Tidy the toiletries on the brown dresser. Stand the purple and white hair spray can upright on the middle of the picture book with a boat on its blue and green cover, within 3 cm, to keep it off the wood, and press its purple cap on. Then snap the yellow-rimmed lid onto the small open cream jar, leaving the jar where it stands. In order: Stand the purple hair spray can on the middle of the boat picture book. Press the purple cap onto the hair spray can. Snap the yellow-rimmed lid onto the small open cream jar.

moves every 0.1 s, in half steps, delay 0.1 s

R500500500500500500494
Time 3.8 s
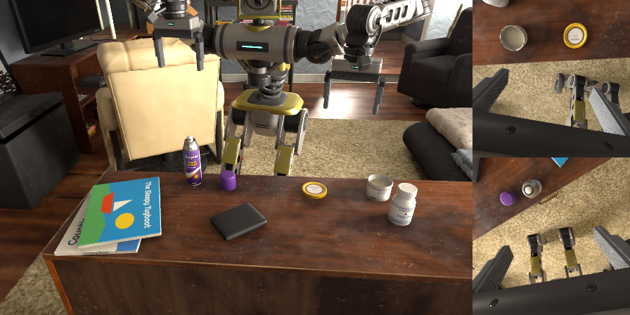C530 R463563488500600500407500537110e430520551 L574586461500600500407500537110e623532514

R502514497493498502500
R504534491481496505494
R507550488471494508500
R509558484467492510494
R512562484464490511500
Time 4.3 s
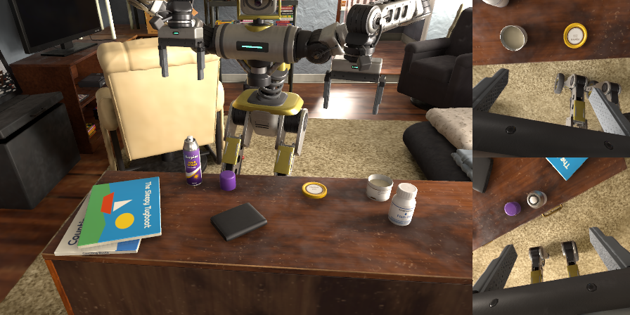C530 R464571486496599485406501533093e426521554 L574586461500600500407500537110e623532514

R512564484464490511494e485502513
R512564484464492511500e491500508
R513566482464492511495e497504500
R513568482466490509500e502508491
R510566480464490511500
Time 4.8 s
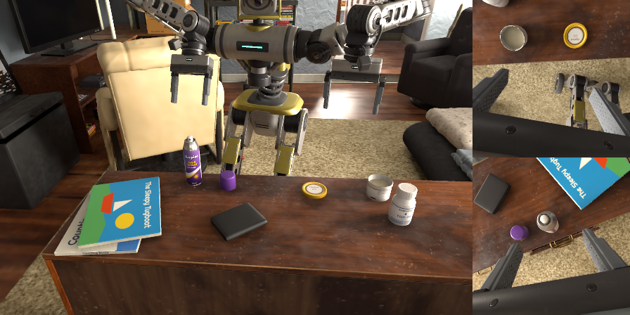C530 R468591481488586450403501524082e423523555 L574586461500600500407500537110e623532514

R507556480471492508500
R506546482482494504500
R502530487492498501500
hold
hold
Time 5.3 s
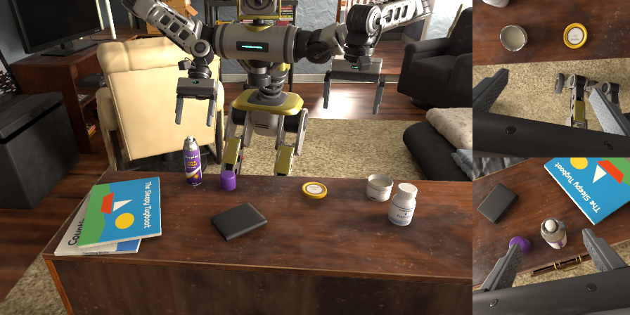C530 R469601477487577437402500520082e424526551 L574586461500600500407500537110e623532514

hold
hold
R498500499
hold
R498500499
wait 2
R498502499500500500494
R499514492
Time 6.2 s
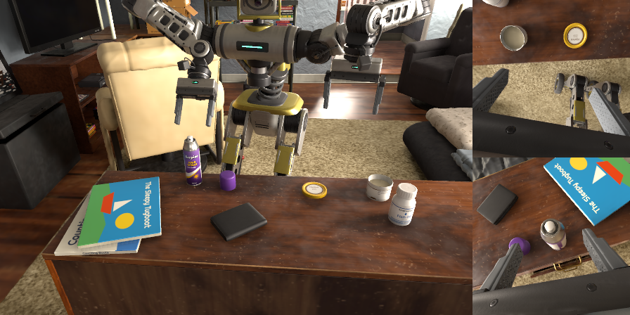C530 R469601477487577437402500520082e424526551 L574586461500600500407500537110e623532514

R498532483
R497548478
R495556471
R493560470
R495558471
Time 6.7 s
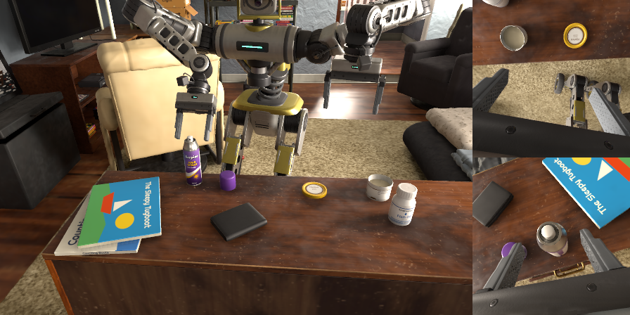C530 R467614471487577437402500520076e425535543 L574586461500600500407500537110e623532514

R498548476e512528474
R497536480
R498522489
R496512495
R500506497
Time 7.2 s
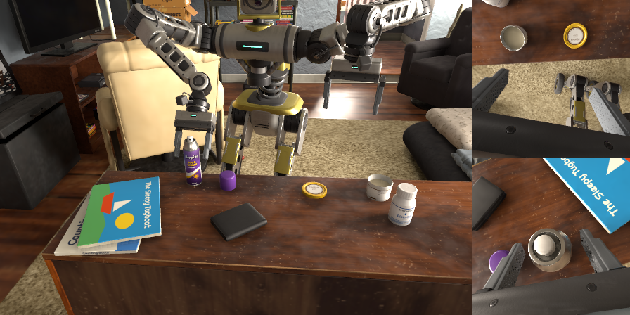C530 R467622466487577437402500520076e427540539 L574586461500600500407500537110e623532514

hold
R500500500
R500498500500500500494
hold
R500500500500500500494
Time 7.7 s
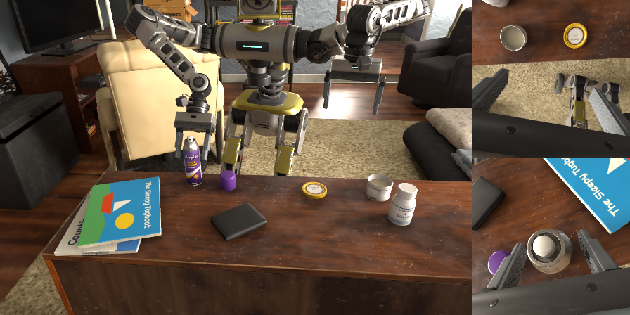C530 R467622466487577437402500520070e427541539 L574586461500600500407500537110e623532514

hold
R500500500500500500494
hold
R500500500500500500494
hold
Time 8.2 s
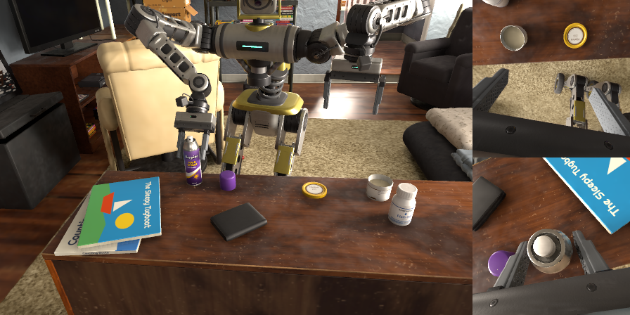C530 R467622466487577437402500520052e427541539 L574586461500600500407500537110e623532514

R500500500500500500494
hold
R500500500500500500494
hold
R500496500
R500478500
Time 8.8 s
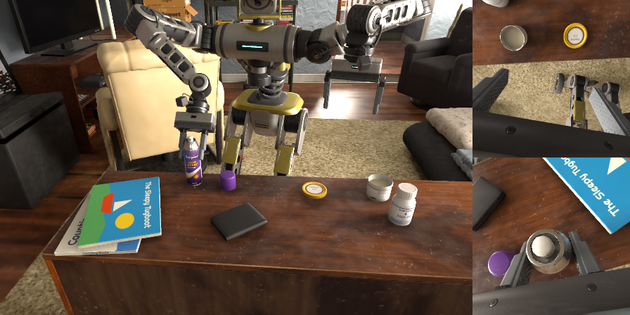C530 R467622466487577437402500520048e427540539 L574586461500600500407500537110e623532514

R495456496
R478442483
R458440466
R440458447e475510516
R427480437e472532507
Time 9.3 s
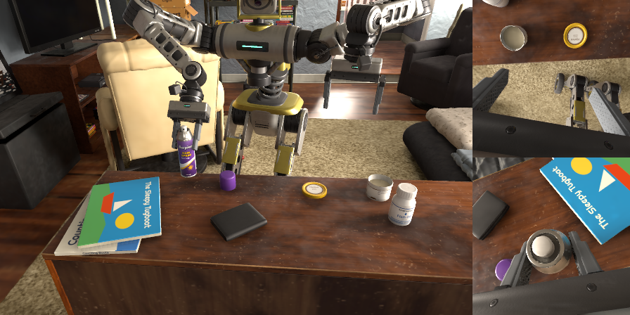C530 R462612462487577437402500520047e425535543 L574586461500600500407500537110e623532514

R418494433e484532498
R418494433
R418494433
R419496431
R421500432
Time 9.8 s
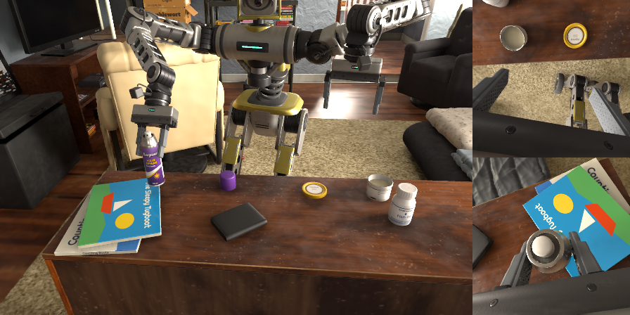C530 R439608443487577438402500520047e422546541 L574586461500600500407500537110e623532514

R427504437
R447514454
R471524475
R490518490
R500506497499500502500
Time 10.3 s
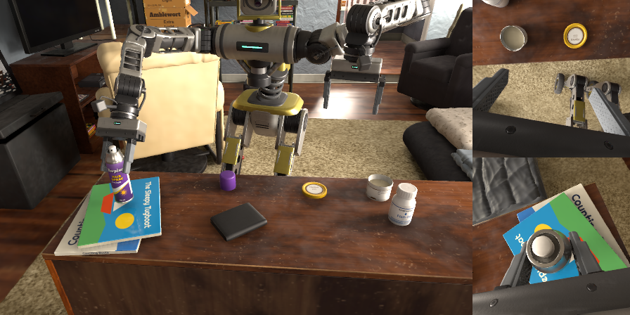C530 R425612431487577437402500520048e425555536 L574586461500600500407500537110e623532514

hold
hold
R500498500
hold
R500504500
R498514499
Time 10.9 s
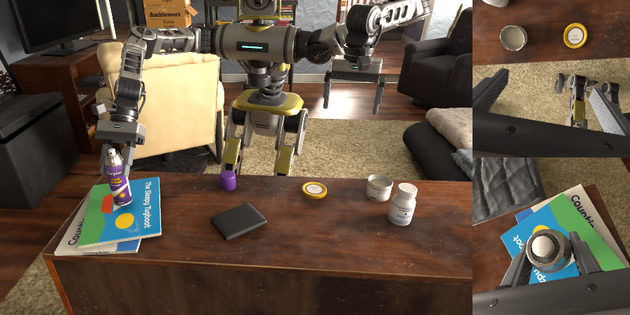C530 R424613431487577437402500520048e425556536 L574586461500600500407500537110e623532514

R498522499
R498520499
R500516500
R500512500
R500512500500500500535
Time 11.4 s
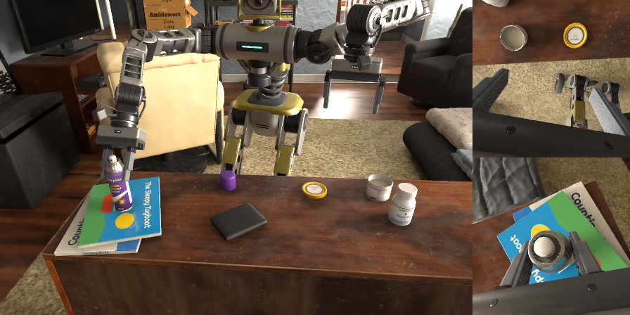C530 R424616431487576437402500520047e425558535 L574586462500600500407500537110e623532514

hold
R498506499500500500500
R500498500
R502488507
R503470515
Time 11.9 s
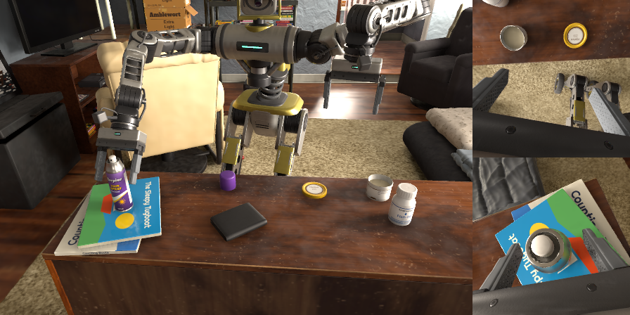C530 R424617431487577437402500520082e425559535 L574586461500600500407500537110e623532514

R503448525
R507434533
R517432541e479440534
R535440547
R558466549
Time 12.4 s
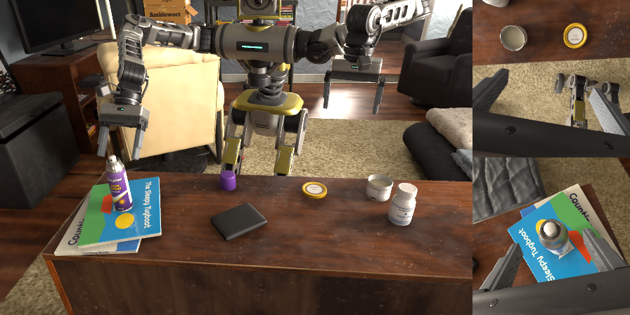C530 R429601440487576437402500520082e419544544 L574586461500600500407500537110e623532514

R579500548
R591524542
R595534540
R595536540
R595536540
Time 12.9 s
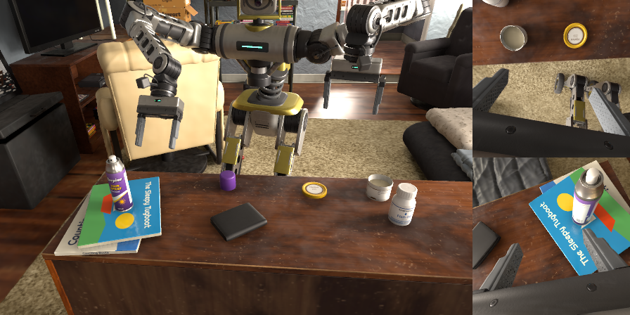C530 R452606452487576437402500520082e423538544 L574586461500600500407500537110e623532514

R595536540
R595536540e543498470
R595536540
R594536539
R594538539
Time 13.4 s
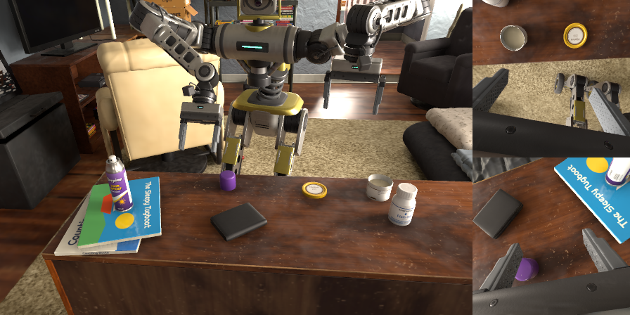C530 R478615463487576437402500520082e434538535 L574586461500600500407500537110e623532514

R592542535
R575544524
R542540507
R517530498
hold
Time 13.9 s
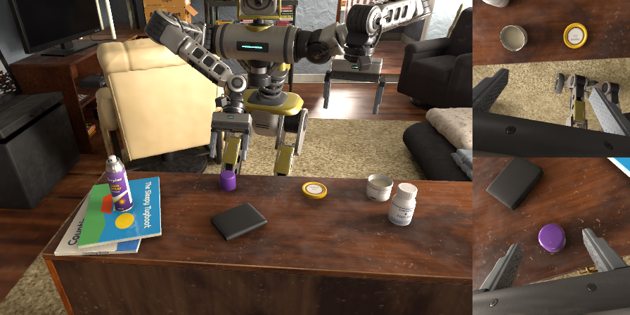C530 R493626467487577437402500520082e446545528 L574586461500600500407500537110e623532514

hold
hold
hold
R498514493500500500494
R497530485
R496544479
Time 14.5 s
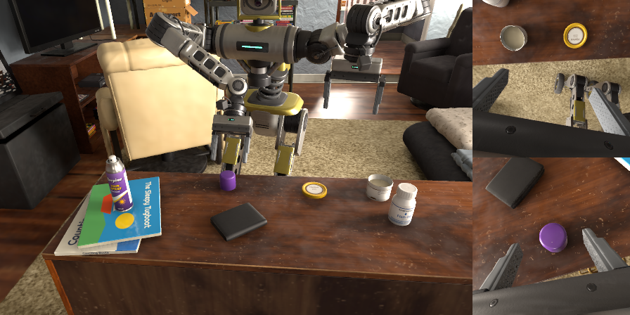C530 R493628466487577437402500520076e446547527 L574586461500600500407500537110e623532514

R495548476
R496544479
R495532484
R497520490
R499510494
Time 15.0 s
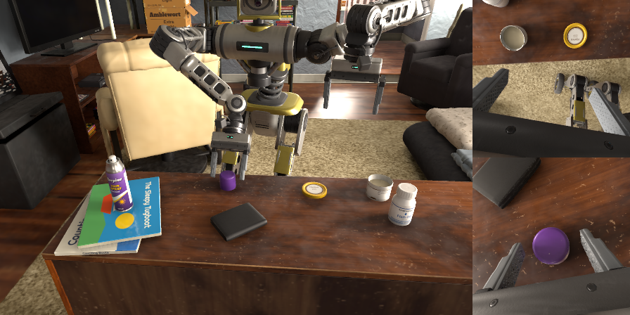C530 R492638461487577437402500520076e448554525 L574586461500600500407500537110e623532514

R500506497
hold
hold
R500500500500500500494
hold
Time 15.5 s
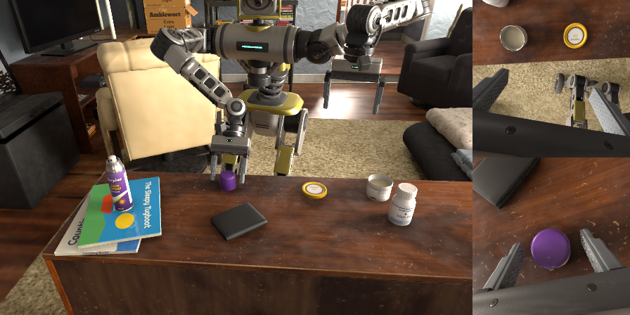C530 R492639461487577437402500520076e448556525 L574586461500600500407500537110e623532514

R500500500500500500494
hold
R500500500500500500494
hold
R500500500500500500494
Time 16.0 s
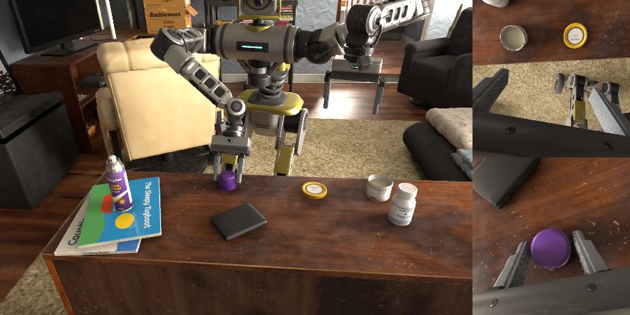C530 R492639461487577437402500520058e448556525 L574586461500600500407500537110e623532514

hold
R500500500500500500494
hold
R500500500500500500496
hold
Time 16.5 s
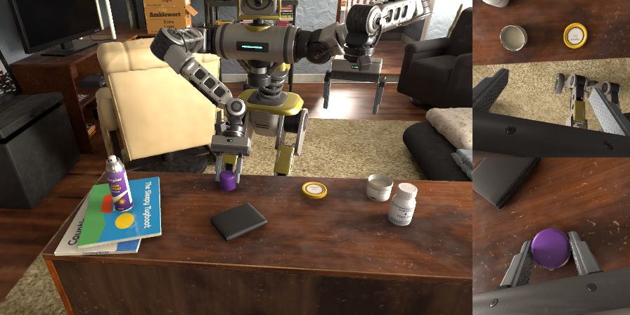C530 R492639461487577437402500520047e448556525 L574586461500600500407500537110e623532514

R499496502
R497476500
R492454497
R474434488
R451426478e465446526
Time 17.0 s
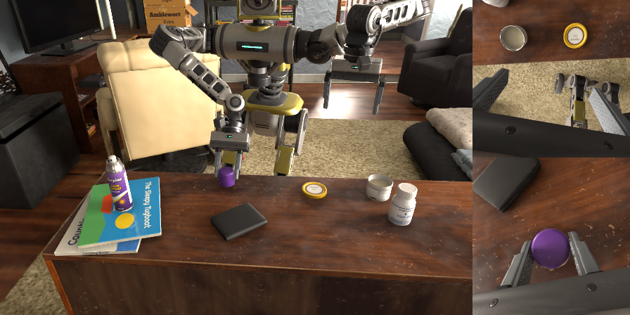C530 R491633460487577437402500520046e445550527 L574586461500600500407500537110e623532514

R430428470
R418436465
R412438463
R411440462
R413440462
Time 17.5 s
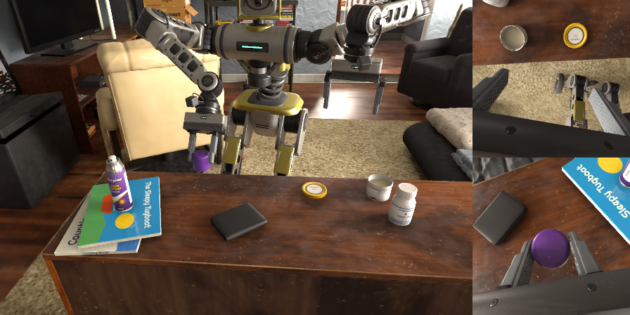C530 R473616453487577437402500520046e435541534 L574586461500600500407500537110e623532514

R413440462
R413440462
R411442462
R409444461
R409448461
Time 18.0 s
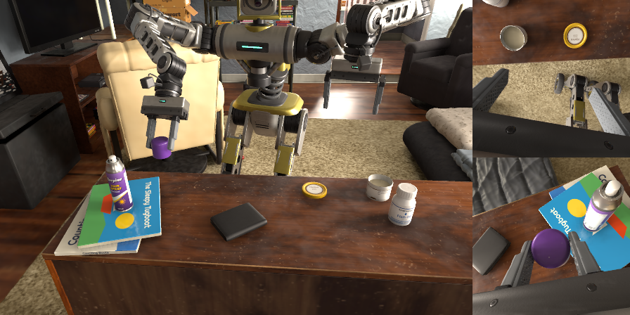C530 R447598441487577437402500520046e425540541 L574586461500600500407500537110e623532514

R407458460
R409468461
R432492471
R461512483
R483514492
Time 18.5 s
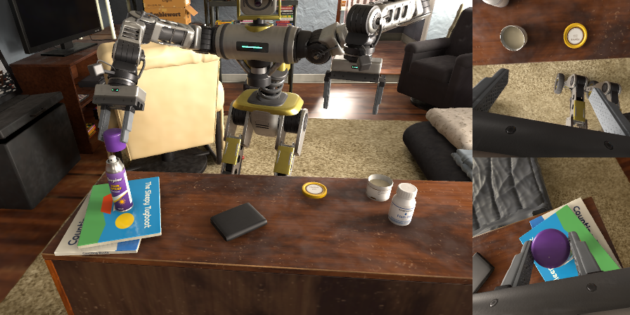C530 R425591432487577437402500520046e425547538 L574586461500600500407500537110e623532514

hold
hold
hold
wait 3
R502500501
hold
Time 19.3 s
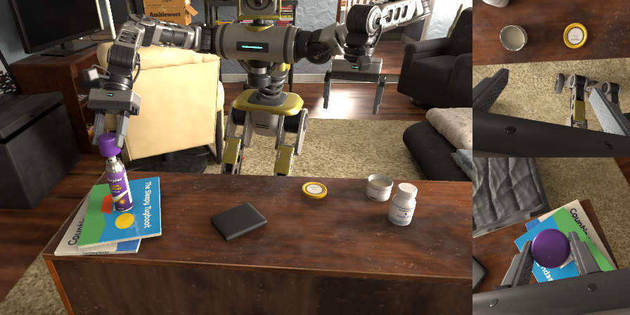C530 R424593432487577437402500520046e425547538 L574586461500600500407500537110e623532514

R500500500
hold
R500502500
R501514498
R500530497
R500538497
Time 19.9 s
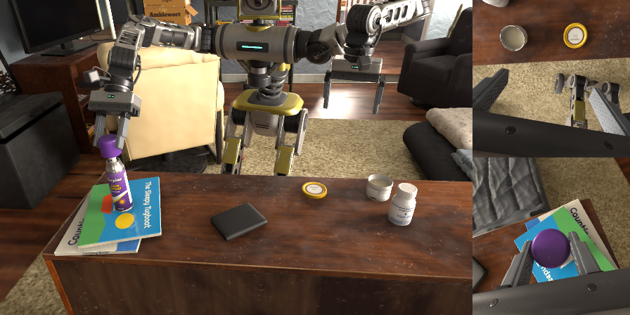C530 R424596432487577437402500520046e425548538 L574586461500600500407500537110e623532514

R500538500
R500532500
R500526500
R500524500
R498526499500500500504
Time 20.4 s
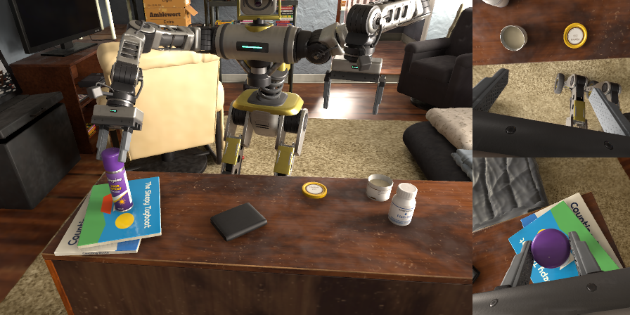C530 R424603431487576437402500520047e424551537 L574586461500600500407500537110e623532514

R498532499
R500544497
R500546497
hold
hold
R500528500
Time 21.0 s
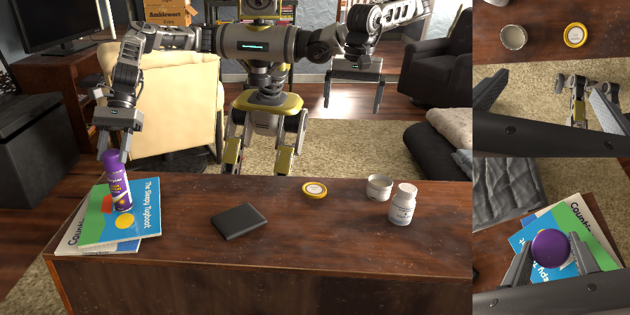C530 R424603431487576436402500520047e424552537 L574586462500600500407500537110e623532514

R500510500
R500498500e502490501
R500488500e504488498
R500486500
hold
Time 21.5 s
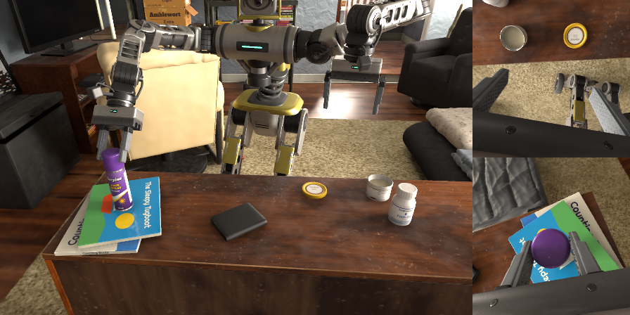C530 R424602431487577437402500520047e424550537 L574586461500600500407500537110e623532514

hold
hold
R499506502 L492518497500498500494
R499512502 L482540494500496500500
R499512502 L473566489500492500496
R499504502500500500535 L466582489500490500500
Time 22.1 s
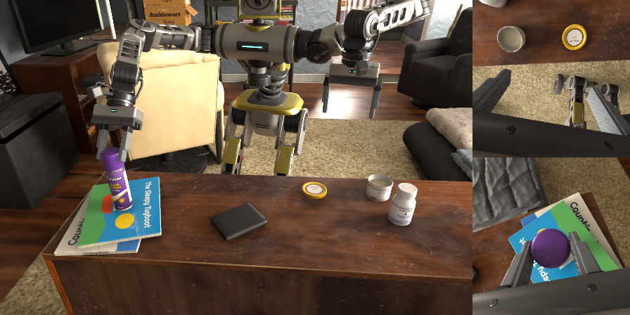C530 R424603432487577437402500520047e424551537 L571592460500600500406500535100e621532511

L461592488500490500500
R499500502 L459592484500490500500
R503482510 L459592484499490502500
R505462524 L459592484499490502500
R505446539 L462592487499490502500
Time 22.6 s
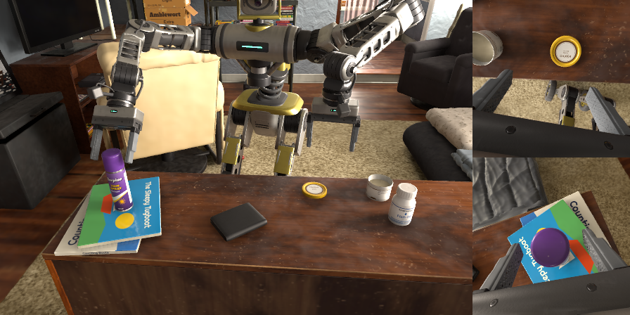C530 R424602433487577437402500520082e423550538 L562614457500600500404500526100e612534502

R504442554 L467588487499492502500
R505446569 L479570491499494502500
R505456582 L490548497
R503464588e461462574 L496524499
R502472587e466468575
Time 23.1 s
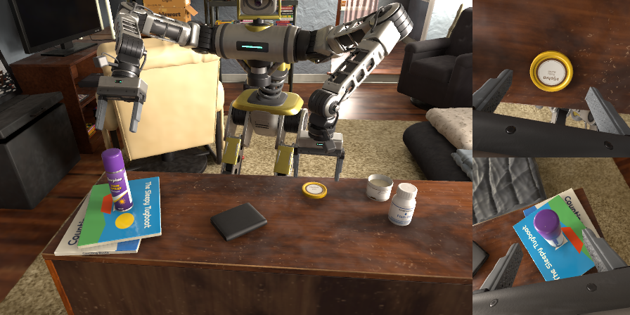C530 R426587451487576437402500520082e412536556 L555635455500600500402500520100e602540492

R503480572 L500500500
R503486552
R501492528
hold
hold
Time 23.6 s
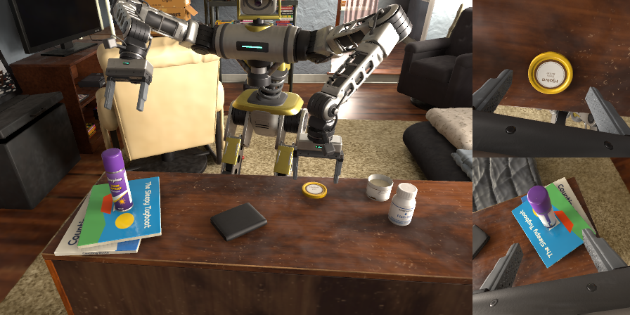C530 R426583465487576437402500520082e408533567 L554635455500600500402500520100e602540492

hold
hold
L501516498500500500494
L501532498
L501540498
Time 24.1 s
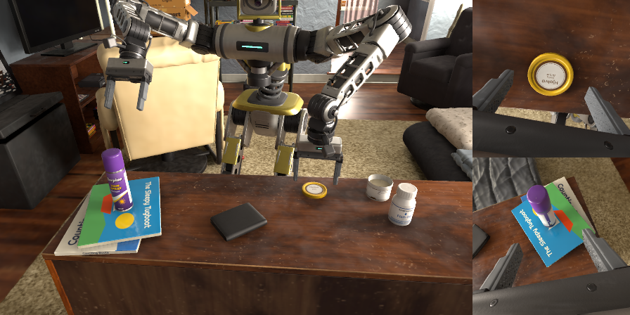C530 R426583465487577437402500520082e408533567 L555638455500600500402500520094e601542491

L501534498
L500524500
L499514502
L500506500
hold
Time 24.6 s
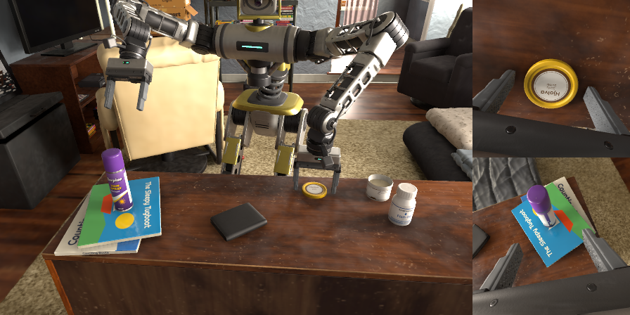C530 R426583465487577437402500520082e408533567 L555644455500600500402500520094e599544489

L500500500
L500500500500500500494
hold
L500500500500500500494
hold
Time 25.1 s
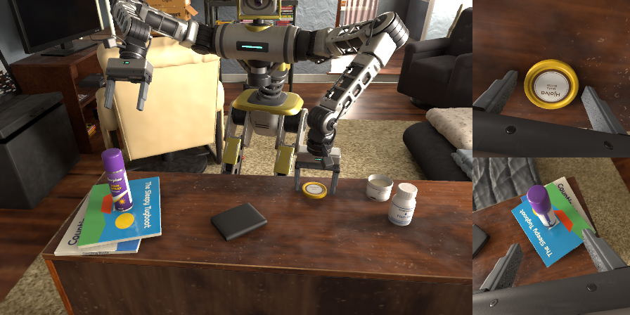C530 R426583465487577437402500520082e408533567 L555644454500600500402500520082e600544489

L500500500500500500494
hold
L500500500500500500494
hold
L500500500500500500494
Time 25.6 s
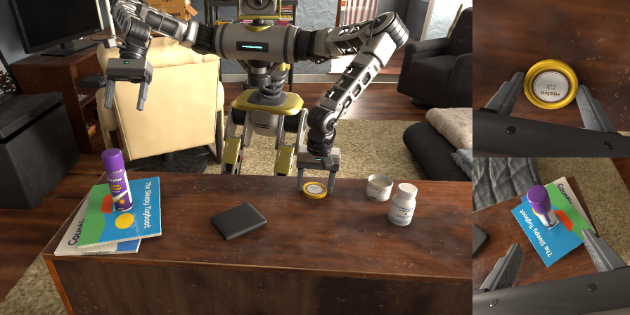C530 R426583465487577437402500520082e408533567 L555644454500600500402500520071e600544489

hold
L500496500
L500478500
L508458499
L531444496
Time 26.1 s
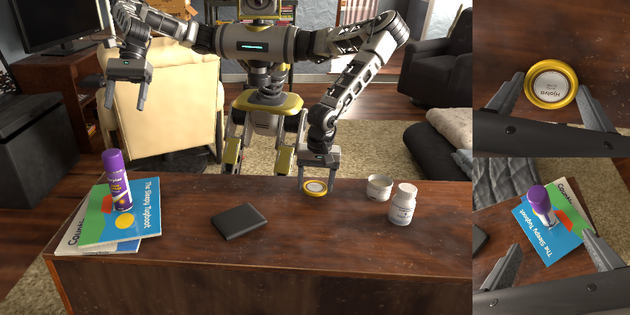C530 R426583465487577437402500520082e408533567 L555641454500600500402500520070e600543490

L558442494
L580450491
L594462489
L601468486
L601470486
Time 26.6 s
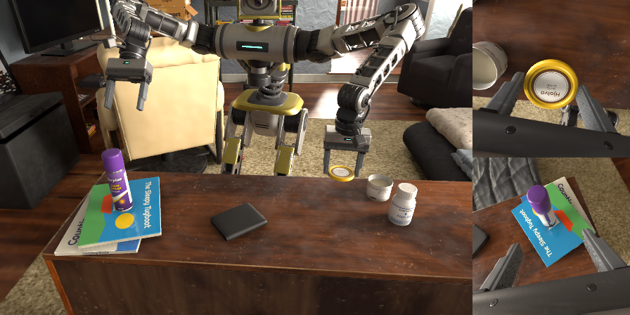C530 R426583465487577437402500520082e408533567 L574628452499600500402499520070e615541500

L598474487
L592480487
L570498490
L542514494
L517514498
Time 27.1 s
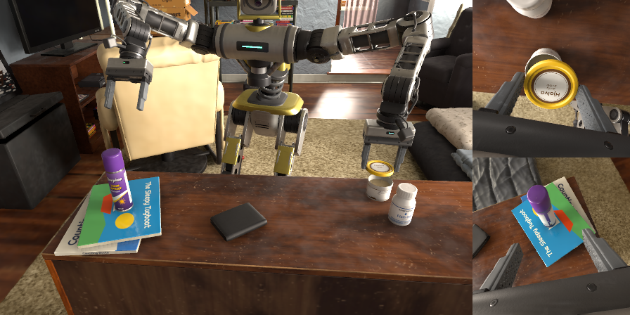C530 R426583465487577437402500520082e408533567 L597624449499600500402499520070e628547510

L506506499
hold
hold
L498512499
L498526499
L498530499
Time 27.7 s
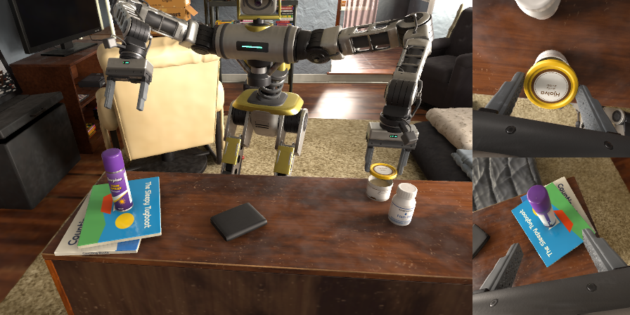C530 R426583465487577437402500520082e408533567 L598627449500600500402500520070e628548509

L498528499
L500524500
L500520500
L499526502
L500538500
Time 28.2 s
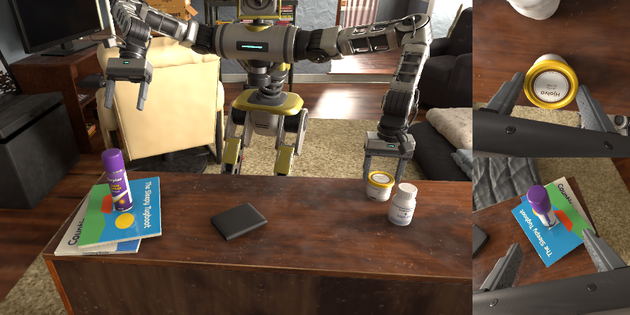C530 R426582465487576437402500520082e408533567 L597632449501600500402501520070e626548507

L499548502
R502504494 L500556503
L500556503
L504506495502500501500
L502508494
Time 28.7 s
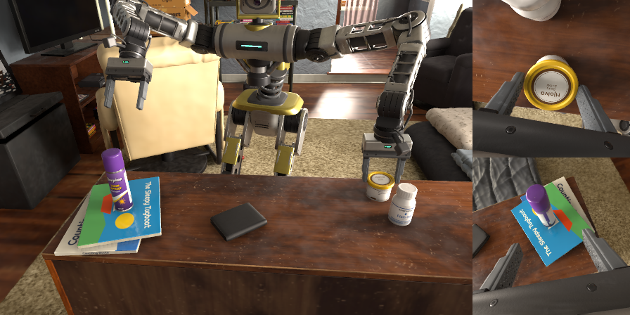C530 R426583466487576437402500520082e408533566 L597633448505600498402505520070e625547506

hold
hold
L502508501
L502506501
L503504502501500498500
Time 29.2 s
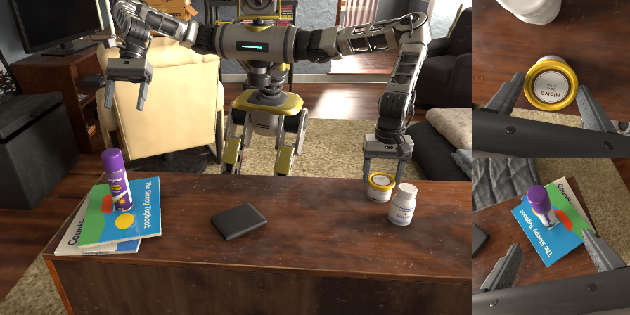C530 R426583465487577437402500520082e408533567 L597633447504600498402504520070e625547506

L503502502
hold
L500500503
L500494507502500504500
L500488510504500508500
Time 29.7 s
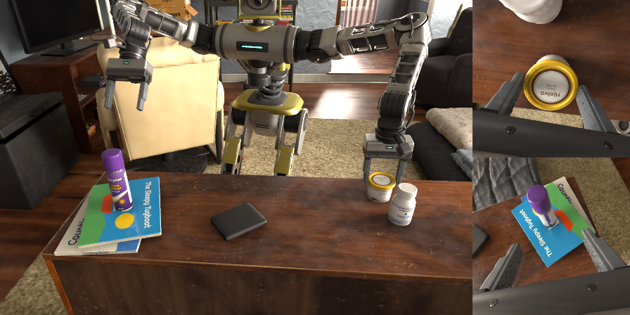C530 R426583465487577437402500520082e408533567 L598633448505600499402505520070e625547506

L500490507502500507500
hold
hold
hold
L501496498494500501500
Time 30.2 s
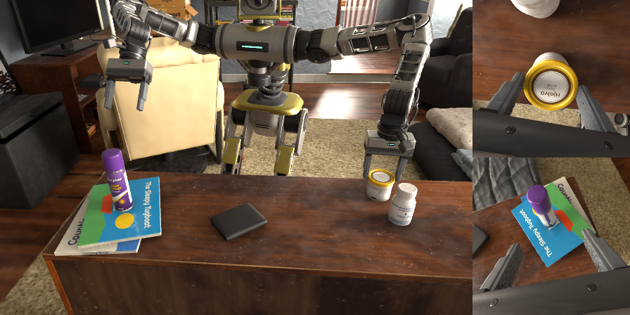C530 R426583465487577437402500520082e408533567 L598631449500600500402500520070e627548508

L501494498488500503500
L501502498488500503500
L501512498492500504500
L498516499
L500516500
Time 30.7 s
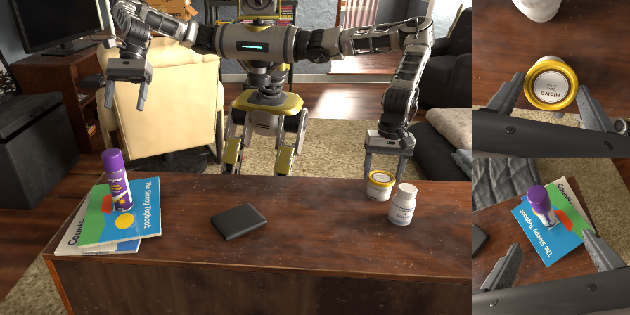C530 R426583465487577437402500520082e408533567 L598632449498600493402499520070e630550512

L502520504501500498500
L505526506
L504528508
hold
hold
hold
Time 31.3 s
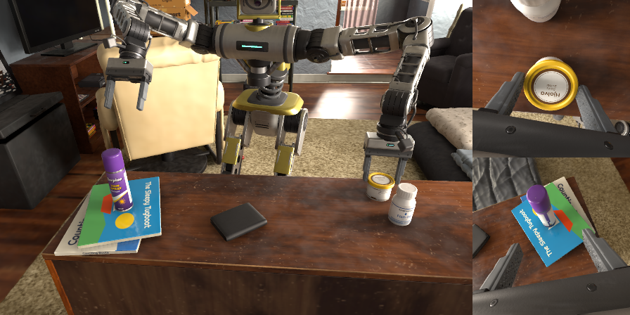C530 R426583465487576437402500520082e408533566 L598633449498600492402500520070e630551511

L509542512506498499500
L512552514507498498500
L512554514
hold
L502506497502500501500
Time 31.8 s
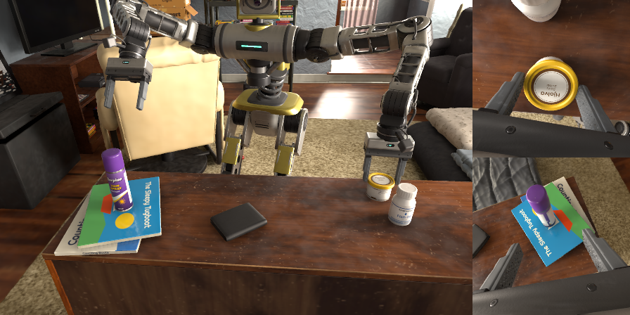C530 R426583466487576437402500520082e408533566 L598633449498600492402500520070e630551511

hold
L501506496
hold
hold
L500500503
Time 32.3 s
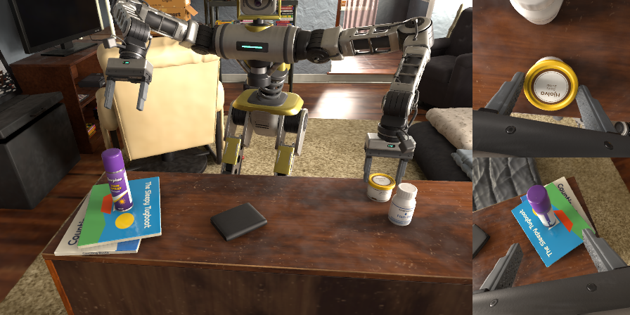C530 R426583465487577437402500520082e408533567 L598633448498600492402499520070e630551511

L499494504
L499492504
L499494502
hold
hold
L500502500
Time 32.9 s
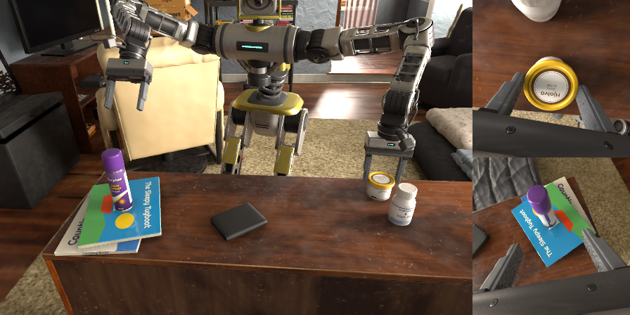C530 R426583465487577437402500520082e408533567 L598633449497600493402499520070e631551512

L500504500
L500504500
L500502500500500500530
L500502500
L500502500
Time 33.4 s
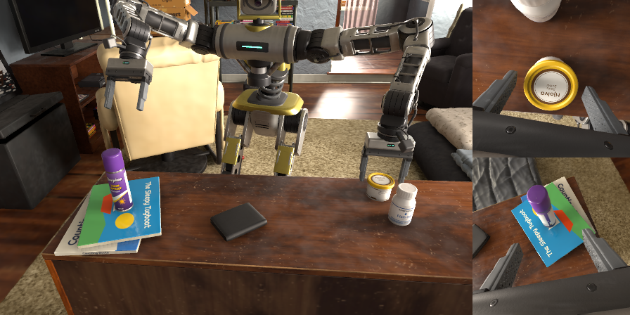C530 R426583465487577437402500520082e408533567 L598633449497600492402499520100e630551512

hold
L500498500500500500510
L502484501
L500464503
L500440503
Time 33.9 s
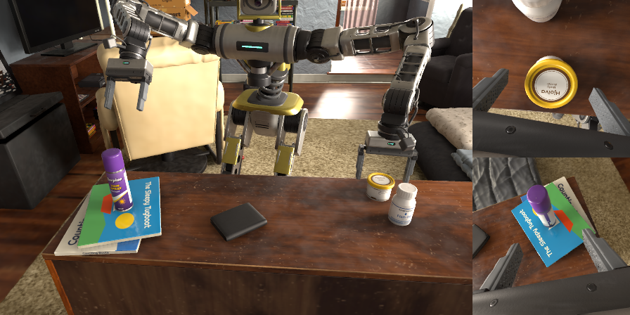C530 R426583465487577437402500520082e408533567 L598631449497600492402499520110e631551512

L500424503
L500418503
L500420503
L500436503
L500456503
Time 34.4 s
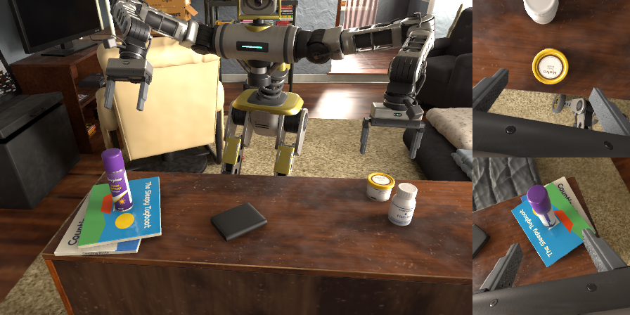C530 R426583465487577437402500520082e408533567 L598610449497600492402499520110e633548517

L500478500
hold
hold
hold
hold
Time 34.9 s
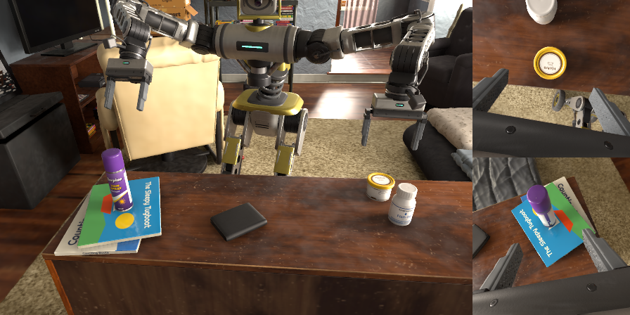C530 R426583465487577437402500520082e408533567 L598607449497600493402499520110e633547517

hold
hold
hold
hold
hold
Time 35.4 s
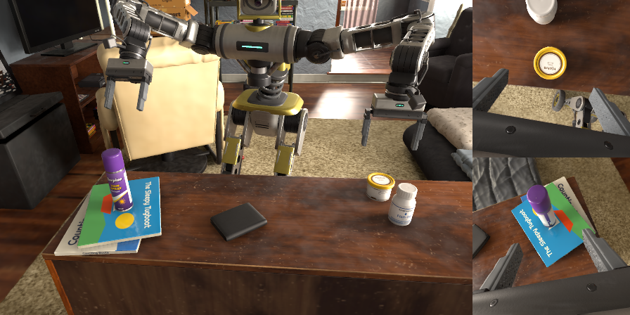C530 R426583465487577437402500520082e408533567 L598607449497600492402499520110e633547517

done
